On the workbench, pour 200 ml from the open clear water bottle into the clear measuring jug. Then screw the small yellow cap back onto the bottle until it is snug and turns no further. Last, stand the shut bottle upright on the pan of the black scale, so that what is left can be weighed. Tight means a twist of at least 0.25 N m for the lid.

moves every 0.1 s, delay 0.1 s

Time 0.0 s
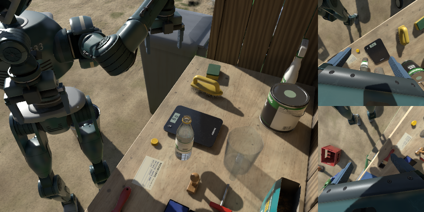C544 R426624373501600500595499531110e352576356 L509624455501600499595500531110e474588391

hold
L502500500501500499500
L505499501503499497500e494499497
L511498503508498494500e488499495
L516497504512497491500e487508491
L523496506517496487500
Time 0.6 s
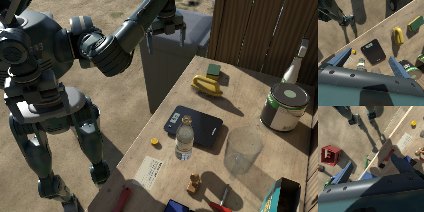C544 R426624373501600500595499531110e352576356 L513623456509599510594488533110e470589389

L531494508521495483500e495541485
L536492509525494479500e497556486
L538490509527494478500e497564489
L538488509528493477500
L538487508528493477500
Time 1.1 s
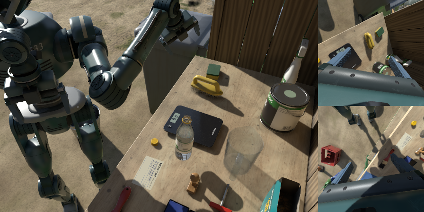C544 R426624373501600500595499531110e352576356 L532619460539575554577441527110e469618383

L538487507529495477500
L537486505529498478500
L537486501529502481500
L537485497529506483500
L537486493530510485500
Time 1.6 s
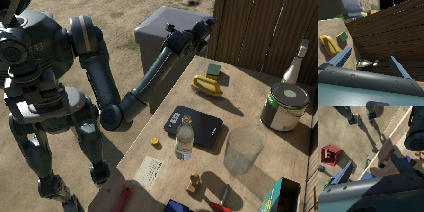C544 R426624373501600500595499531110e352576356 L552612462557519580547412487110e470651393

L537486489531513488500
L537486485531516490500
L536487483531517492500
L536488482532517492500
L536488481532518492500
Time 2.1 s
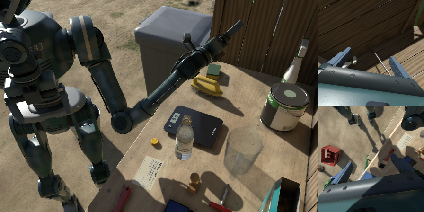C544 R426624373501600500595499531110e352576356 L572605454576465555518430431110e474673415

L534490481532518492500
L531492480532518492500
L525498480529518493500
L516505480526518495500
L503515480523519498500
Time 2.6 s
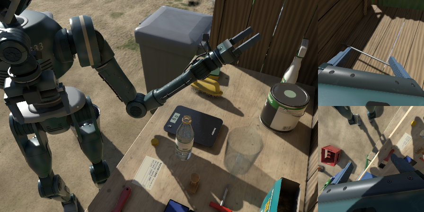C544 R426624373501600500595499531110e352576356 L586603443578438501483477404110e482681447

L491524482520520501500
L479532484517520503500e481502575
L470540484514520506500e471502563
L464545484512520508500e464501550
L461547485511520508500e462499539
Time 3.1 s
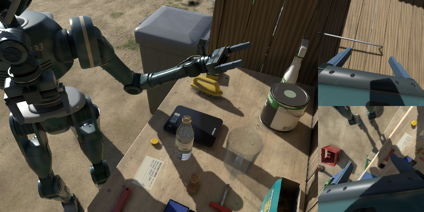C544 R426624373501600500595499531110e352576356 L577619435574448458452501413110e475683478

L459548486511520508500
L458549486511520508500
L458548486511521508500
L458548486511521508500
L458549486511520508500
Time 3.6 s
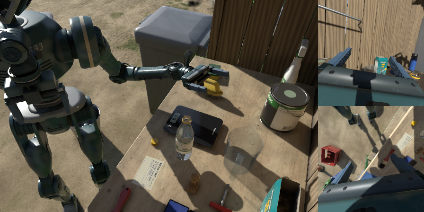C544 R426624373501600500595499531110e352576356 L554644428558470424422507438110e456681496

L457549487511520508500
L458547488510520507500
L461544489510519507500
L467537491509516506500
L473530494507513505500
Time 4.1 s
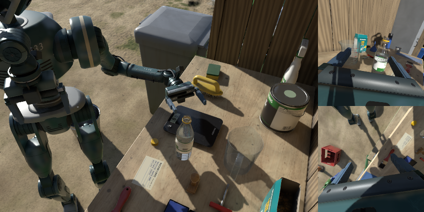C544 R426624373501600500595499531110e352576356 L531670422528494404404503472110e447675505

L480522495505509504500
L487514496504506502500
L494508498502504501500
L498503500
hold
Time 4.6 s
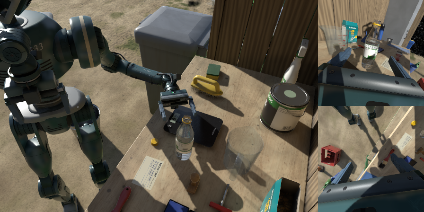C544 R426624373501600500595499531110e352576356 L524677420517500401401500483110e447674507

hold
L500500499
L501500493
L502500485
L503501473
L504501463
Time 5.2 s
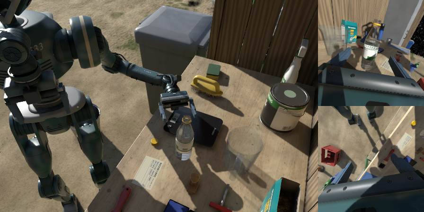C544 R426624373501600500595499531110e352576356 L525677416517500402402500483110e450675505

L505501458
L506501458
L506500463
L505500470
L504500481
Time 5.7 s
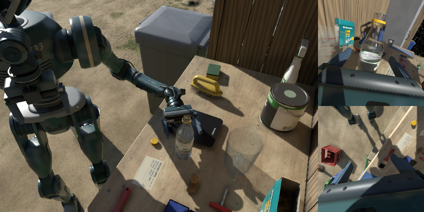C544 R426624373501600500595499531110e352576356 L527678394517500401401500483110e461679496

L502500490
L501500496
hold
L500500500
hold
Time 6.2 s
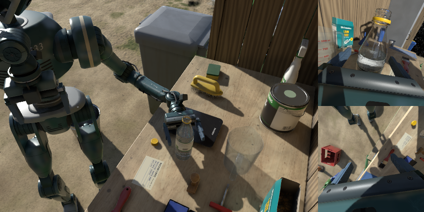C544 R426624373501600500595499531110e352576356 L528678390517500401401500483110e463679495

L499500500500500500494
hold
L500500500500500500494
hold
L500500500500500500494
hold
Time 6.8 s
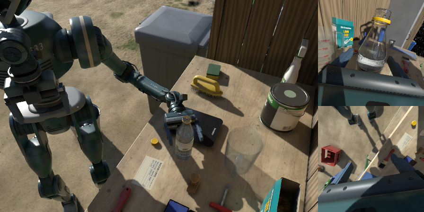C544 R426624373501600500595499531110e352576356 L528678390517500402402500483100e463679495

L500500500500500500494
hold
L500500500500500500494
hold
L500500500500500500494
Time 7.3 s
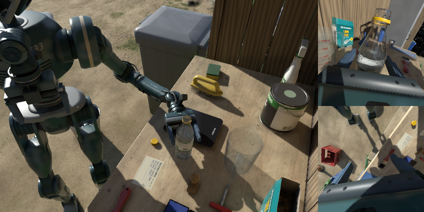C544 R426624373501600500595499531110e352576356 L528678390517500402402500483082e463679495

hold
L500500500500500500494
hold
L500500500500500500494
hold
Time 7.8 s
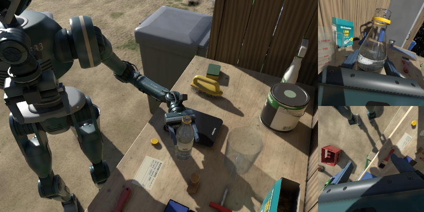C544 R426624373501600500595499531110e352576356 L528678390517500402402500483066e463679495

L500500500500500500494
hold
hold
L500500500500500500494
hold
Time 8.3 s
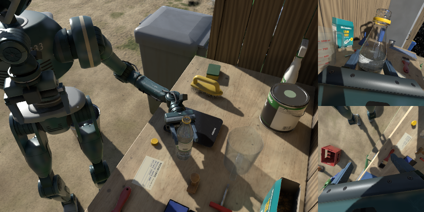C544 R426624373501600500595499531110e352576356 L528678390517500402402500483060e463679495

L500500500500500500494
hold
R500501500500500500485 L500500500500500500504
R501504499502502499500 L499497500
R502509498505505497500 L499494500
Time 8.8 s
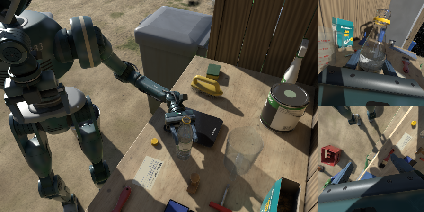C544 R426625373501600501595499530100e352577356 L528678390517500402402500483058e463679495

R503516495510510495500 L500487499500500500500
R505524493514514493500 L502482498500500501504
R507529491517517491500 L504478495500501503500
R508532490518519490500 L507477492499502506500
R508533490519520490500 L511476488498503509500
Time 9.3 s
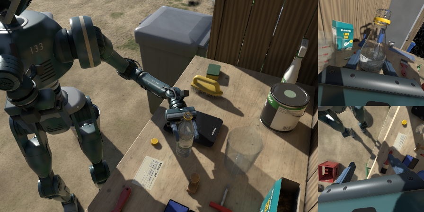C544 R428634370513597519598485509095e346587350 L529671389517501401401498483057e468676498

R509533490519521490500 L514478484498504512500e535484496
R509532489519521490500 L516482482499505514500
R509531488519520489500e478538493 L517486482499505516500
R508528489518520488500e475536496 L516489484498504517500
R507525490516521487500 L514493488498503518500
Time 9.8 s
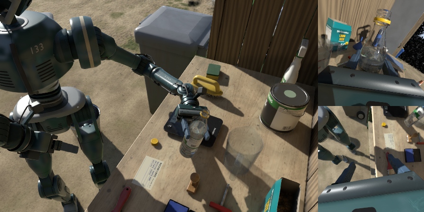C544 R433652364542581541589471464095e334607343 L537661381509501400404474492057e485668494

R506522492515522486500 L512497493499502519500
R506519492513522485500 L511500496499501519500
R505518492512522485500 L509503498499500519500
R504517491512523485500 L508505500499500519500
R503517491512523484500 L507506501499500518500
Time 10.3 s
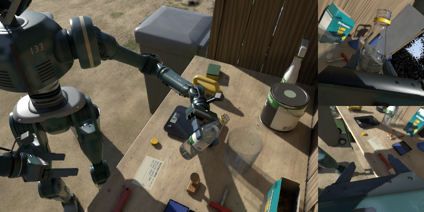C544 R437665358579551533554468422095e317629346 L544660377505500400420440496057e493664489

R503516490512523484500 L507507501499500517500
R503517490512523485500 L507507500499500517500
R502516489512523484500 L505507500499500516500
R501517489512523484500e494537516 L504506500500500514500
R500517489512522485500e497543521 L503505500500500513500
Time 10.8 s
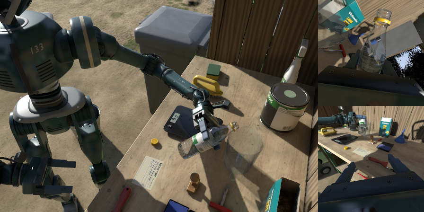C544 R438673353597523506512477403095e311641350 L547664377505500400441420497057e494664488

R500515489511521486500 L502504500500500510500
R500514490510518488500 L501503501499500508500
R500510493507513491500 L500502501499500505500
R499506496504509494500 L500501500500500504500
hold
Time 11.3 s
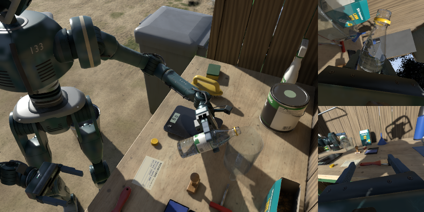C544 R438681348596501473473499404095e312662362 L548667377505500400455411498057e495663487

hold
R500500499500500500500
R500500500
hold
L499499500500500503500
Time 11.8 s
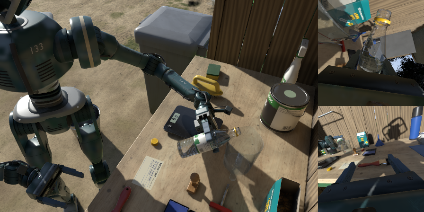C544 R438682347596500471471500404095e312662362 L548667377505500400456410498057e495663488

L498498500499500506500
L498498500499500507500
L498498500500500508500
L499497500500500508500
L499496500500500507500
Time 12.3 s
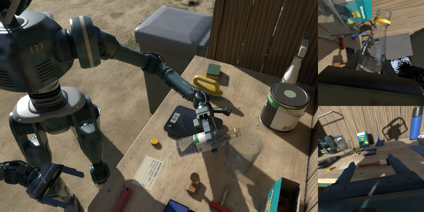C544 R438682348596500471471500404095e312662362 L547667377505500400465406498057e495662488

L499497500500500507500
L499497500499500507500
L499496500499500507500
L499495500500500508500
L499495500500500508500
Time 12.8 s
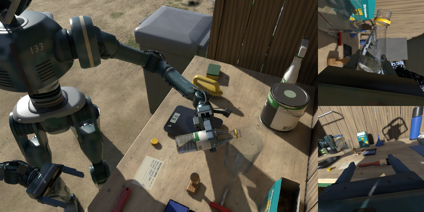C544 R438682348596500471471500404095e312662362 L547665377505500400479402499057e497660490

L499496500499500507500
L500496500499500507500
L500495500500500507500
L500494500500500507500
L501493501500500507500
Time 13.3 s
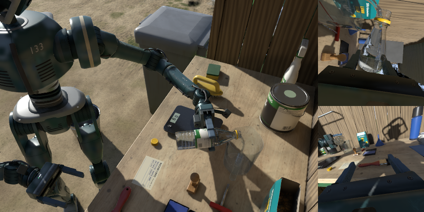C544 R438682348596500471471500404095e312662362 L547663377505500400490400500057e497658490

L501493500500500507500
L500493500499500507500
L500495500499500505500
L500496500500500503500
hold
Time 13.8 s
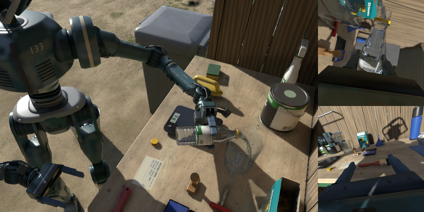C544 R438682348596500471471500404095e312662362 L547660377505500400502400500057e499655491

L500499500500500501500
hold
hold
hold
hold
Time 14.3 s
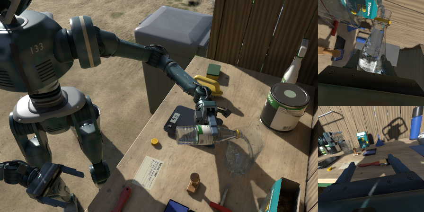C544 R438682348596500471471500404095e312662362 L547660377505500400504400500057e499655491

hold
hold
hold
hold
hold
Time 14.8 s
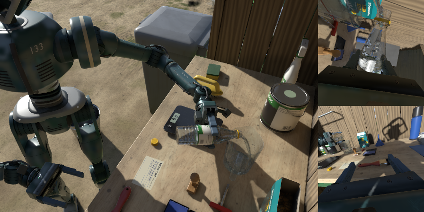C544 R438682348596500471471500404095e312662362 L547660377505500400504400500057e499655491

hold
hold
hold
L500501500500500498500
L499504500500500495500
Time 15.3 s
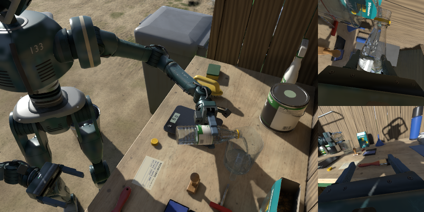C544 R438682348596500471471500404095e312662362 L547660377505500400504400500057e499655491

L499508500500500491500
L499509500501500488500
L499508501501500487500
L500506501500500487500
L500504500500500491500
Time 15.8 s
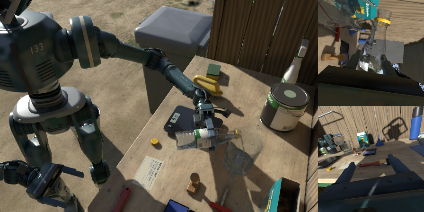C544 R438682348596500471471500404095e312662362 L547664377505500400483401499057e496660490

L500503500501500495500
L500501500500500498500
hold
L500500500500500500500
hold
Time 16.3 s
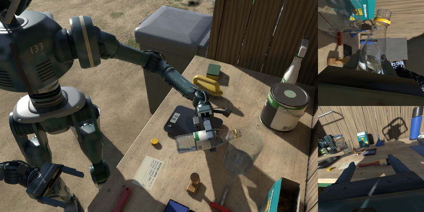C544 R438682348596500471471500404095e312662362 L547665377505500400476403499057e496661489

L499499500
hold
hold
hold
hold
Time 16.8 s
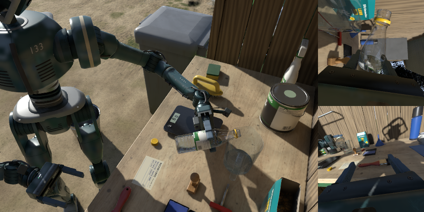C544 R438682348596500471471500404095e312662362 L547665377505500400476403499057e496660489

hold
hold
hold
hold
hold
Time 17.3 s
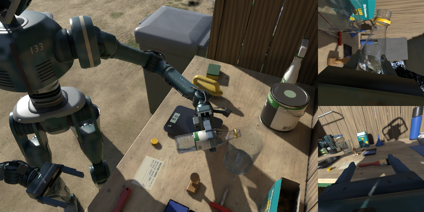C544 R438682348596500471471500404095e312662362 L547665377505500400476403499057e496660489

hold
hold
L500498500500500503500
L500497500500500506500
L500497500500500506500
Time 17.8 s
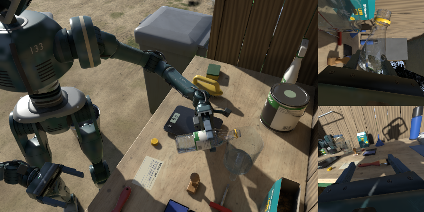C544 R438682348596500471471500404095e312662362 L547665377505500400478402499057e496660490

L500497500499500506500
L500497500499500506500
L500497500500500507500
L500496500500500506500
L500494500500500506500
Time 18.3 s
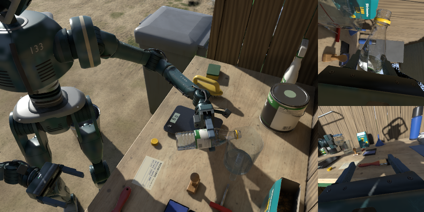C544 R438682348596500471471500404095e312662362 L547664377505500400490401499057e497658490

L500494500500500506500
L500494500500500506500
L500495500499500506500
L500495500499500505500
hold
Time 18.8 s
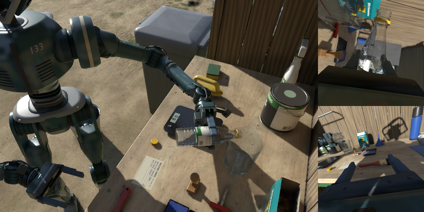C544 R438682348596500471471500404095e312662362 L547661377505500400500400500057e499655491

L500499500
L500501500500500498500
L500503500500500496500
L499507500501500492500
L499509500501500489500
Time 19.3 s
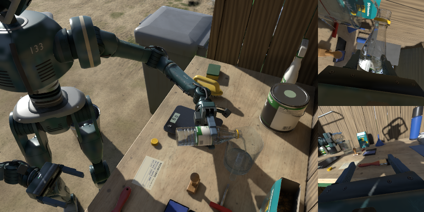C544 R438682348596500471471500404095e312662362 L547661377505500400497400500057e498657491

L499508500500500488500
L500506500500500488500
L500504501501500491500
L500502501500500495500
L500501500500500498500
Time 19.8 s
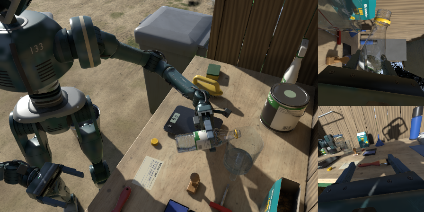C544 R438682348596500471471500404095e312662362 L547665377505500400478402499057e496660490

hold
hold
hold
hold
hold
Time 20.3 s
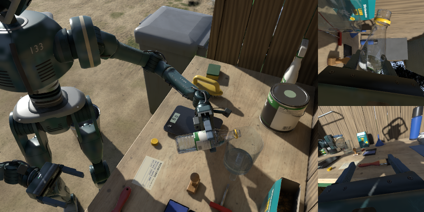C544 R438682348596500471471500404095e312662362 L547665377505500400476403499057e496660489

hold
hold
hold
hold
hold
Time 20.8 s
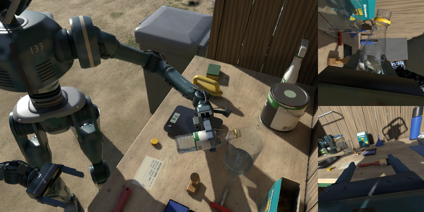C544 R438682348596500471471500404095e312662362 L547665377505500400476403499057e496660489

hold
hold
hold
hold
L500500500500500499500
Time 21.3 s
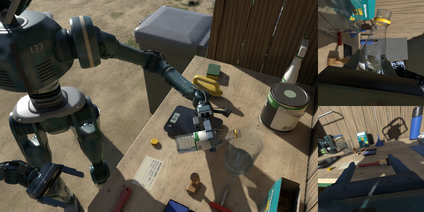C544 R438682348596500471471500404095e312662362 L547665377505500400476403499057e496660489

L500500500500500497500
L501501500500500495500
L501501500500500493500
L501501500500500490500
L501500501501500487500
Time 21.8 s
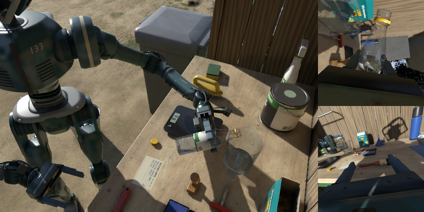C544 R438682348596500471471500404095e312662362 L547666377505500400467406499057e495662488

L500497500501500485500
L498495500501500484500
L497494500500500483500
L495493500500500482500
L494491500501500482500
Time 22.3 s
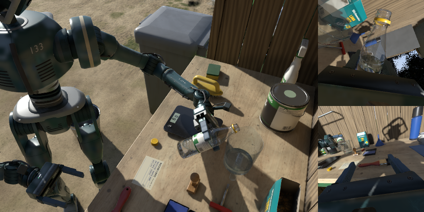C544 R438682348596500471471500404095e312662362 L547664377505500400440420497057e494664488

L493491500501500483500
L492492499500500483500
L490493498500501483500
L486493497500502484500
L481495494500504485500
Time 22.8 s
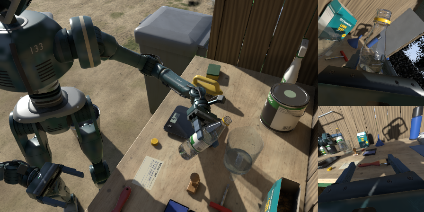C544 R438682348596500471471500404095e312662362 L542660376504500400417444497057e492665489

L474497490499506487500
L467499486498508489500
L460501483497510490500
L455502480497512492500
L452502478497513493500
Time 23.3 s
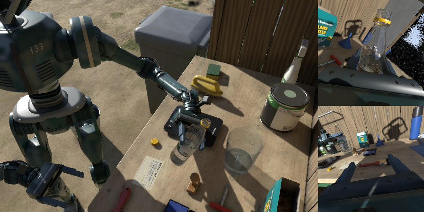C544 R438682348596500471471500404095e312662362 L525660369490497401407464511057e489670485

L450503478498514494500
L450504478498514494500
L450503479497514493500
L450503479497513493500
L450503479498513494500
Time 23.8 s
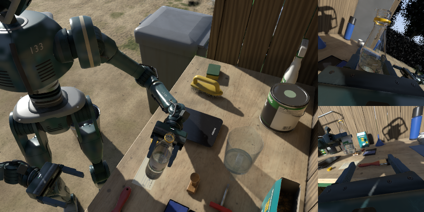C544 R438682348596500471471500404095e312662362 L498661357464495407409477536057e489674476

L450503479498514494500
L451504479497514493500
L451504479497513493500
L452504479498513494500
L455504481498512494500
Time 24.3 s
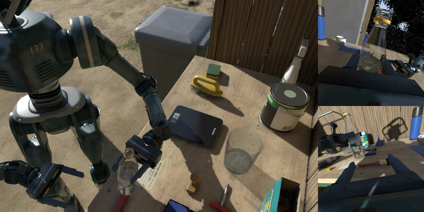C544 R438682348596500471471500404095e312662362 L471663346442496419419491558057e489677462

R501500499 L460504483498511494500
R506500498 L467503486499509495500
R513499496 L475502489499507497500
R524500493 L483501493499505498500
R533500490 L490501495500503498500
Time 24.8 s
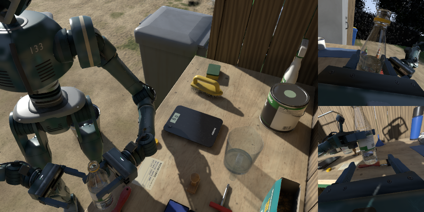C544 R442681346596500471471500404095e318663361 L452665338428499430430499572057e487679450

R537500489 L496500498500502499500
R536500490
R529500491e530499497 L500500500
R522500493
R515500495
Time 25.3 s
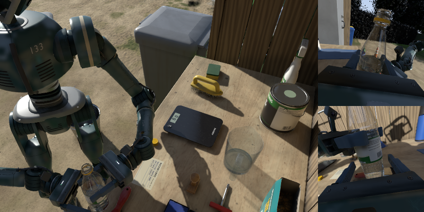C544 R460681341596500471471500404095e334664360 L451665337427500432432500573057e487678448

R509500498
R504500499
hold
hold
hold
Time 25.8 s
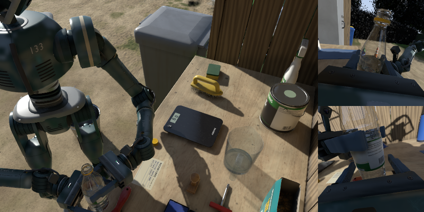C544 R463681340596500471471500404095e337664360 L451665337427500432432500573057e487678448

R499500500500500500492
hold
hold
R500500500500500500492
hold
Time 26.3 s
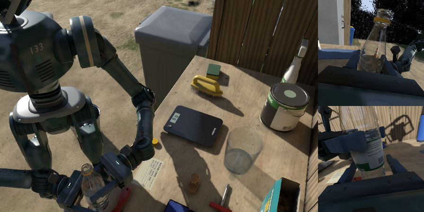C544 R463681340596500471471500404083e337664360 L451665337427500432432500573057e487678448

R500500500500500500492
hold
R500500500500500500492
hold
R500500500500500500492
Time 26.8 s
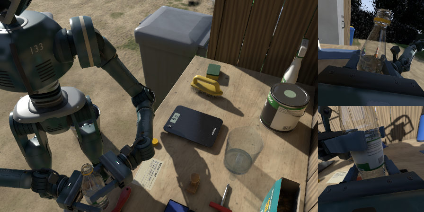C544 R463681340596500471471500404063e337664360 L451665337427500432432500573057e487678448

hold
hold
hold
R500500501500500500492
hold
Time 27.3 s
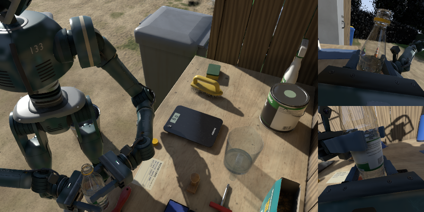C544 R463681340596500471471500404059e337664360 L451665337427500432432500573057e487678448

R500500500500500500492
hold
L500500500500499500532
hold
hold
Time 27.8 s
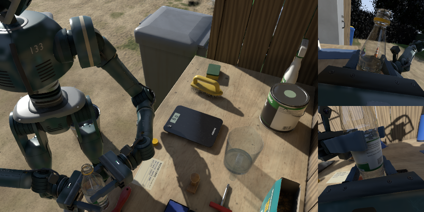C544 R463682340596500471471500404057e337664360 L451665337427500431431500573064e487678449

R500499500499500500492
hold
R500499500500500500500
L502500502
L506500506
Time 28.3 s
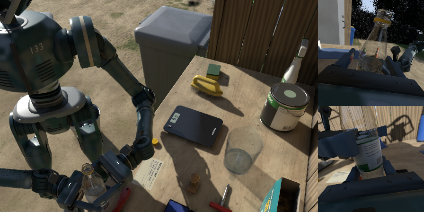C544 R463682340596500471471500404056e337664360 L451665337427500431431500573089e487678449

L514500514
L522500522500500499500
L527501527503501498500
L528504529507501495500
L524508529513500491500
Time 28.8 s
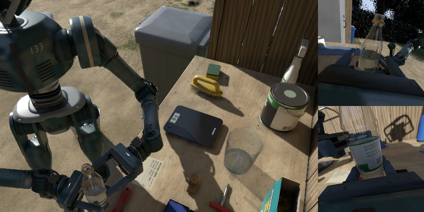C544 R463681340596500471471500404055e337664360 L461666347427504432432499573089e493674460

L519511526519500488500
L515513523522500486500
L513514522524501484500
L512514523526501483500
L513513524526500482500
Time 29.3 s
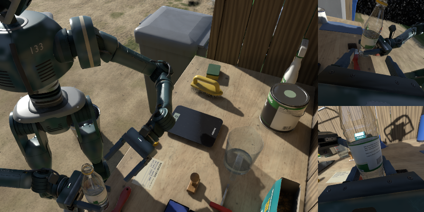C544 R463682340596500471471500404055e337664360 L470672360433546442431489571089e510652467

L514513525525500482500
L515513526525500483500
L517513529523500483500
L520514533519502482500
L522516538515504482500
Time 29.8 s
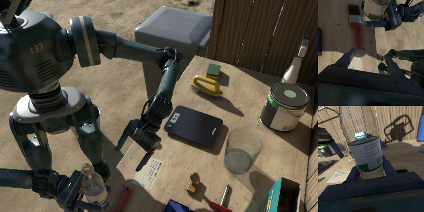C544 R463682340596500471471500404055e337664360 L479679375455585472426482565089e516639465

L525518542512505482500
L527519546510505482500
L528518547508506483500
L526517544507506484500
L523515539507506485500
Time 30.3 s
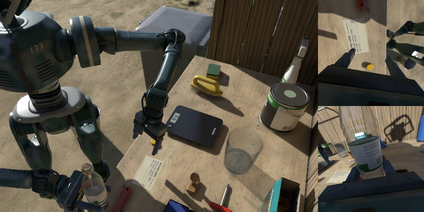C544 R463681340596500471471500404055e337664360 L492688396481598491427492568089e517623474

L518512531505505488500
L512508521503503493500
L507504511502501496500
L503501504
hold
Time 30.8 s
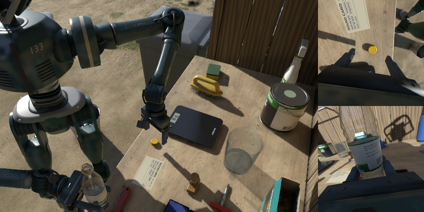C544 R463682340596500471471500404055e337664360 L500694410500600500432500573089e516608477

hold
L499503500500500500494
L498508501
L497513502
L496517502500500500494
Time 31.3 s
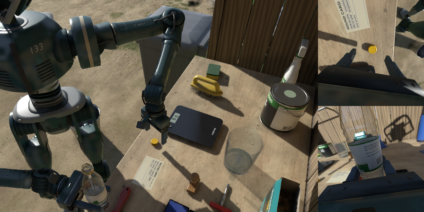C544 R463682340596500471471500404055e337664360 L500695411500600500432500573083e517609477

L497517501
L497516501500500500494
L499512500
L500510500500500500494
L500507500
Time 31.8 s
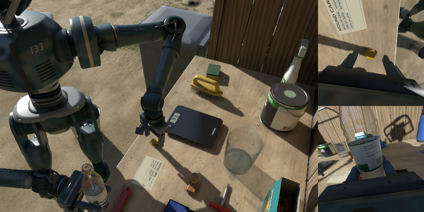C544 R463682340596500471471500404055e337664360 L499703411500600500432500573071e517615476

L500504500500500500494
hold
L499501501500500500495
hold
L500500500
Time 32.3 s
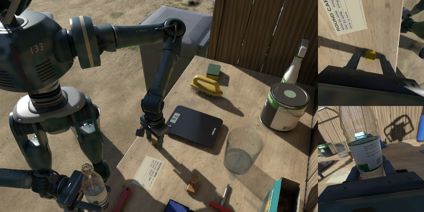C544 R463682340596500471471500404055e337664360 L499706411500600500432500573054e517617476

L500499500500500500460
L500499500500500500460
L500500500500500500460
L500500500500500500463
hold
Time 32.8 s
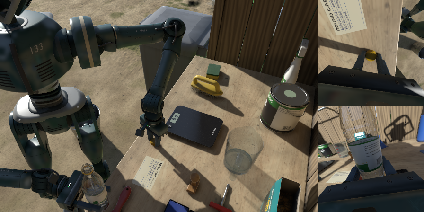C544 R463682340596500471471500404055e337664360 L499706411500600500432500573031e517617476

hold
hold
hold
L500494499500499500500
L500487498500497500500
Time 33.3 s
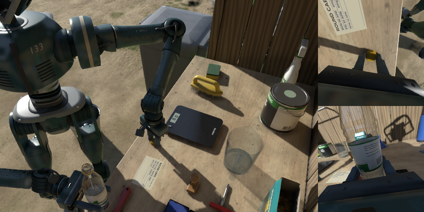C544 R463682340596500471471500404055e337664360 L499706411500600500432500573030e517617476

L500478494500491500500
L499471489500485500500
L499466484500477500500
L498463479500471499500
L498463477500467499500
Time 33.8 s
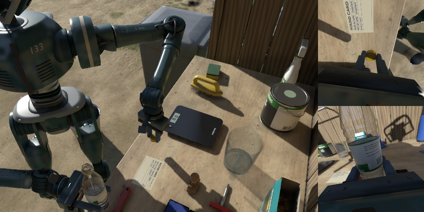C544 R463682340596500471471500404055e337664360 L498691406500600500414500551030e517618475

L499464477499466500500
L499464476499466500500
L498464476500466500500
L498465476500466499500e500521463
L498465476500466499500e502504464
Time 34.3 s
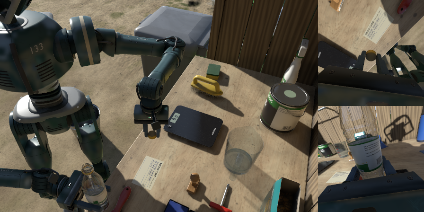C544 R463682340596500471471500404055e337664360 L497673394499600500400499497030e517633465

L497464476500466500500e502494463
L496465475500465500500e502487465
L492467474500465500500e500484464
L486470473499466500500e498482464
L478474471499466499500e496479462
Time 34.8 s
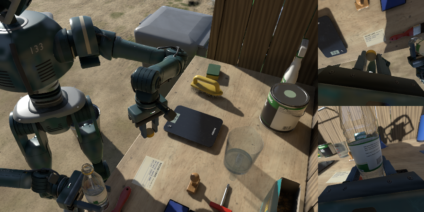C544 R463682340596500471471500404055e337664360 L495654381500600501422500438030e518630445

L472477469499465499500e493479461
L468479468499465500500e490478461
L467480468499465501500e488472462
L466480468499465500500e484468464
L466480467499466500500e481464466
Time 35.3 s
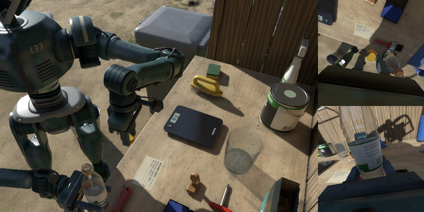C544 R463682340596500471471500404055e337665360 L478641363500600501481501402030e511614420

L466481467499466500500e478461469
Re501497498 L467481469499466500500e475461473
L469482472499468500500e474464476
L473485475499473501500e475469481
L481490482499481501500e481478487
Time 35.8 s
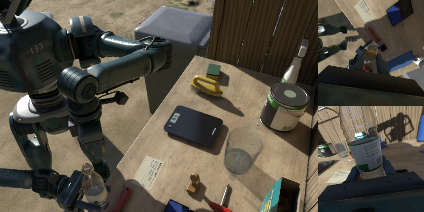C544 R463681340596500471471500404055e337664360 L460631346500600500540500409030e498594406

L489493489500488500500e487487492
L495497495500494500500e494494497
hold
hold
hold
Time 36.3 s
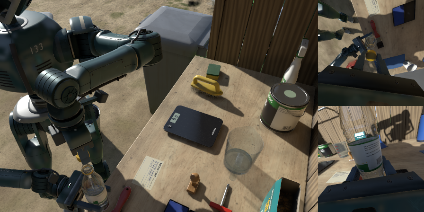C544 R463682340596500471471500404055e337664360 L456628342500600500554500416030e494591404

L499506500e501498502
L499513500e501496503
L499519501
L499521501
L499517500
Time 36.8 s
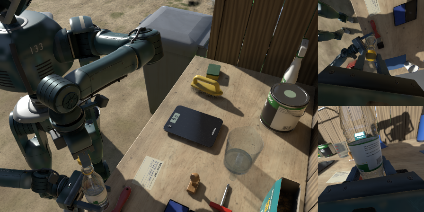C544 R463682340596500471471500404055e337664360 L456635342500600500554500416030e495592405

L500511500
L500506501
hold
hold
hold
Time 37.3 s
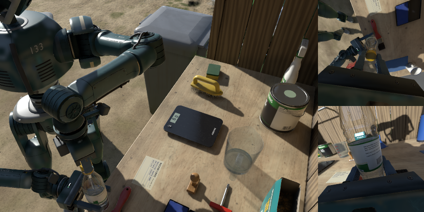C544 R463682340596500471471500404055e337664360 L456639342500600500554500416030e496593405

L499501499
L499502499
L500504499
L500505500
L500505500
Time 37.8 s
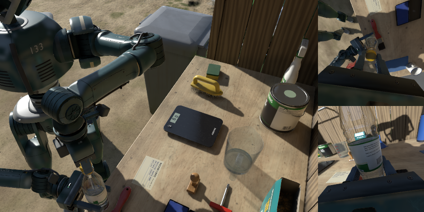C544 R463682340596500471471500404055e337664360 L455640342500600500554500416030e496594404

L500504500
hold
L500501500
hold
hold
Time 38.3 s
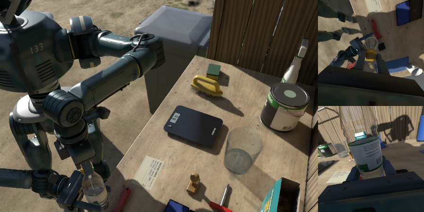C544 R463681340596500471471500404055e337664360 L455642342500600500554500416030e496594405

hold
hold
L500502501
L500504501501501500500
L500503500501510500500
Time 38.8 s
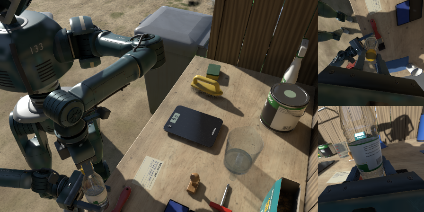C544 R463682340596500471471500404055e337664360 L455642342500600500554500416030e496594405

L500502500501520500500
L499502500501532500500
L500502501501543500500
L500502501501551500500
L500502501501554500500
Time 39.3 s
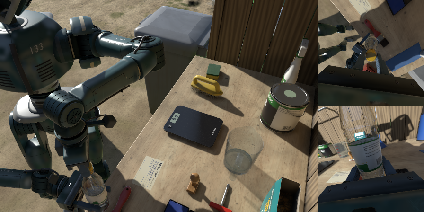C544 R463682340596500471471500404055e337664360 L455642342500600500503500400030e497596404

L500503500501555500500
L500503500501556500500
L500502501501557500500e501503500
L500502501501557500500
L500502501501556500500
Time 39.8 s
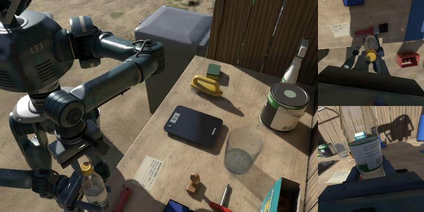C544 R463682340596500471471500404055e337664360 L455642342500600499423500437030e497598404

L500503500502556500500
L500503500502556500500
L500502501501556500500
L500502501501557500500
L500502501501557500500
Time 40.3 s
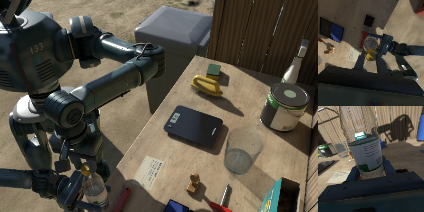C544 R463682340596500471471500404055e337664360 L455642342500600500406500533030e497601403

L500502500501556500500
L500502500501556500500
L500502501501556500500e500501500
L500502501501556500500
L500502500501556500500
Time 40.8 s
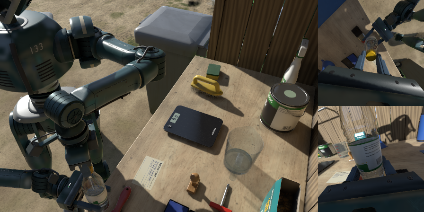C544 R463682340596500471471500404055e337664360 L455643342500600500490500600030e497603403

L500502500501556500500
L500502500501550500500
L500501501501543500500
L500502501501536500500
L500502501501530500500
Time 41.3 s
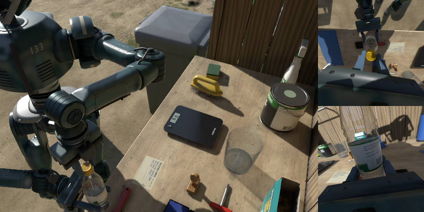C544 R463682340595500470470500405055e337664360 L455643342500600500571500570030e497605402

L500501500501523500500
L500501500501518499500
R500499501499499500492 L499501501500514499500
L499501501500511500500
L500501500501507500500
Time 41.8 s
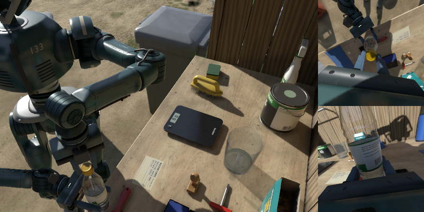C544 R463682340595499469469501405054e337665360 L455643342500600500590500543030e497605402

R501499501
hold
hold
hold
hold
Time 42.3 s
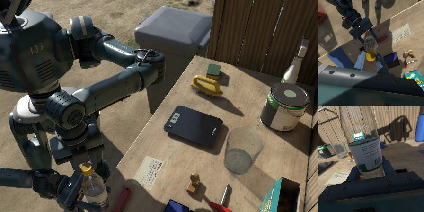C544 R463682339595499469469501405054e337665360 L455643342500600500592500540030e497605402

hold
hold
hold
R500499501499498501536
hold
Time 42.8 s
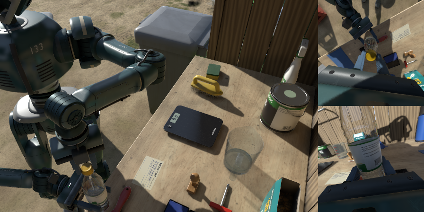C544 R463682339595499469469501405054e337665360 L455643342500600501592500540030e497605402

hold
hold
hold
hold
hold
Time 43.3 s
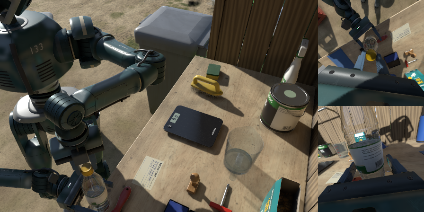C544 R463681340596500471471500404090e337664360 L455643342500600501592500538030e497606402

R497500501 L501498500
R493500502 L503499499
R486500505 L507499499
R478500508 L511499500
R472500509 L516499504500498500500
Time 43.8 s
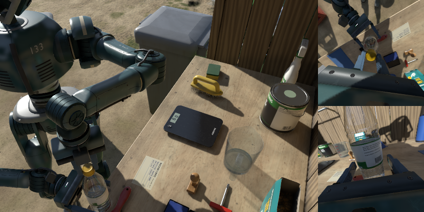C544 R459681341596500471471500404090e331664360 L457643341500600501592500539030e498606403

R471500509 L520499508500497500500
R477500507 L525499513500496500500
R484500505 L529498518500494499500
R492499503 L532498524500492499500
L533498530500491500500e522499535
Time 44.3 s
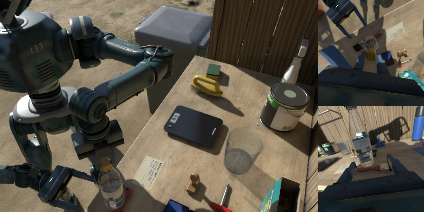C544 R447682345596500471471499404090e321664361 L469643347500600500590500544030e504606410

R500500500 L533499535500491500500
R500500500 L533499537500490500500
R500500500501500500500 L532498537500490500500
L532498537501489500500
L533499537501489500500
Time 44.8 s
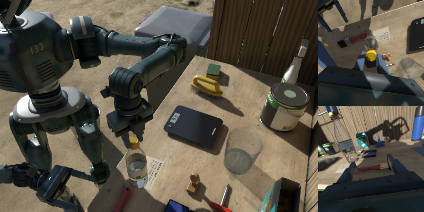C544 R446681345596500471471500404090e320664361 L488643367500600500579500561030e517608436

L533499537500490500500
L533498537500490500500
L533498537500490500500
L533499537501490499500
L533499537501490499500
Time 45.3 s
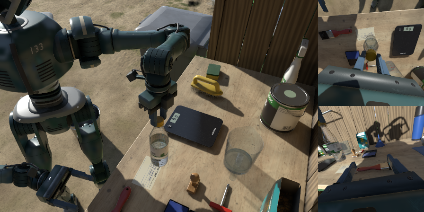C544 R446681345596500471471500404090e320664361 L504642385499600500567501574030e520611455

L532498537500489500500
L532498537500489500500
L533498537500490500500
L533498537500490500500
L532499537501490500500
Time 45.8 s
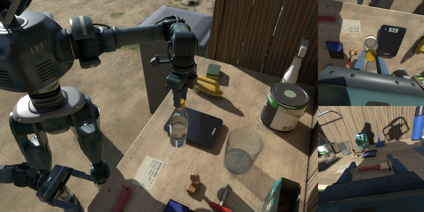C544 R446681345596500471471500404090e320664361 L524642407500600499550501587030e517614478

L531500536501490500500
L528501532500491499500
L525502528500492499500e493505517
Re500501500 L520504522500493500500e495506512
L516506517500495500500
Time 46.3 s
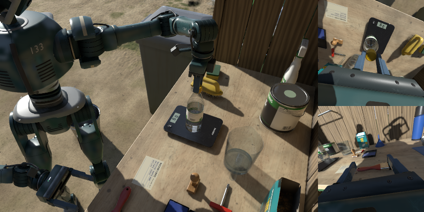C544 R446682345596500471471500404090e320664361 L540643424500600500534500594030e513617489

L511508512500497500500
L507509508501498500500
L503508504
L501507501
L499505500
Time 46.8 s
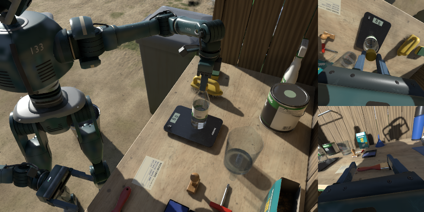C544 R446681345596500471471500404090e320664361 L544647429500600501530500595030e511617492

L499503500
L500502499
L500503499
L500504500
L499504500
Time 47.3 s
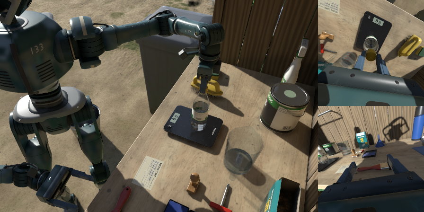C544 R446681345596500471471500404090e320664361 L544649429500600500530500595030e511617492

L499502500
L500502500
hold
hold
hold
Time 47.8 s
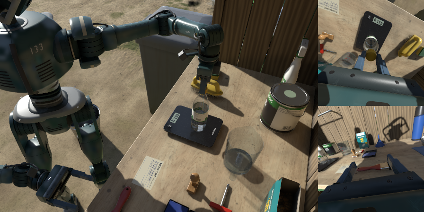C544 R446681345596500471471500404090e320664361 L544650429500600500530500595030e511617492

hold
hold
hold
hold
hold
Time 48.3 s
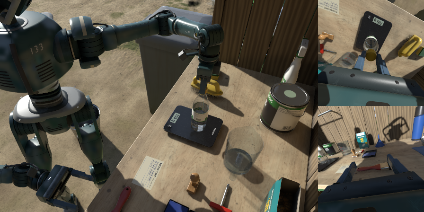C544 R446681345596500471471500404090e320664361 L544650429500600500530500595030e511617492

L500503500499500500540
hold
hold
R500500500
hold
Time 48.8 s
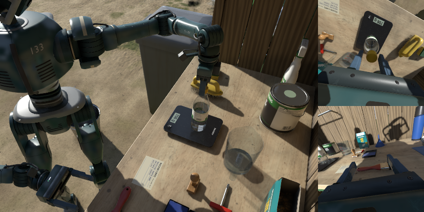C544 R446681345596500471471500404090e320664361 L544651429500600500530500595053e510617493

hold
hold
hold
L500498500
L500496500
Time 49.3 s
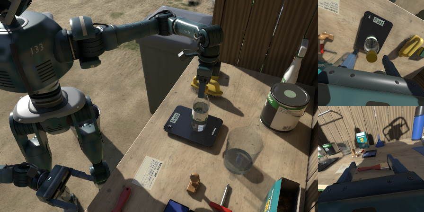C544 R446681345596500471471500404090e320664361 L544651429500600500530500595070e510617493

L499491500
L498486501
L495480502
L491475502
L488475503e502495498
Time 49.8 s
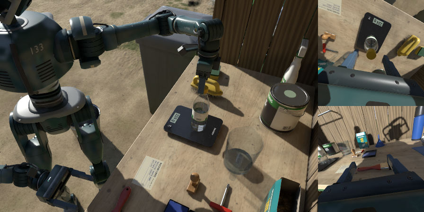C544 R446681345596500471471500404090e320664361 L543645429500600499530501595070e511617492

Re500500501 L487477503501499500500e499487502
Re501498498 L489483503e497484504
L492489502e497488504
L496493501e498494503
hold
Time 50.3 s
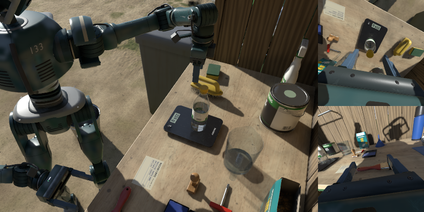C544 R446681345596500471471500404090e320663360 L537634431500600500530500596070e510611493

hold
hold
hold
hold
hold
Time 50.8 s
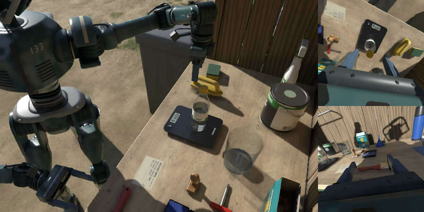C544 R446681345596500471471500404090e320663360 L537633431500600500530500596070e510611493

hold
hold
hold
hold
hold
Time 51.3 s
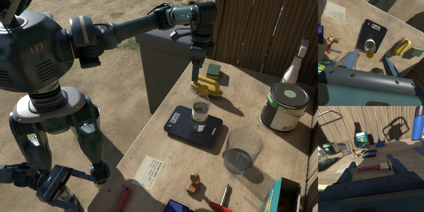C544 R446681345596500471471500404090e320663360 L537633431500600500530500596070e510611493

hold
hold
hold
hold
hold
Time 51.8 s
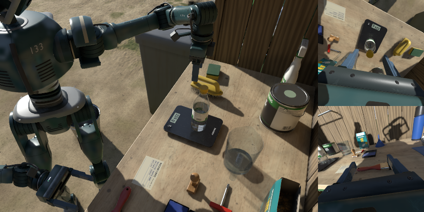C544 R446681345596500471471500404090e320663360 L537633431500600500530500596070e510611493

done
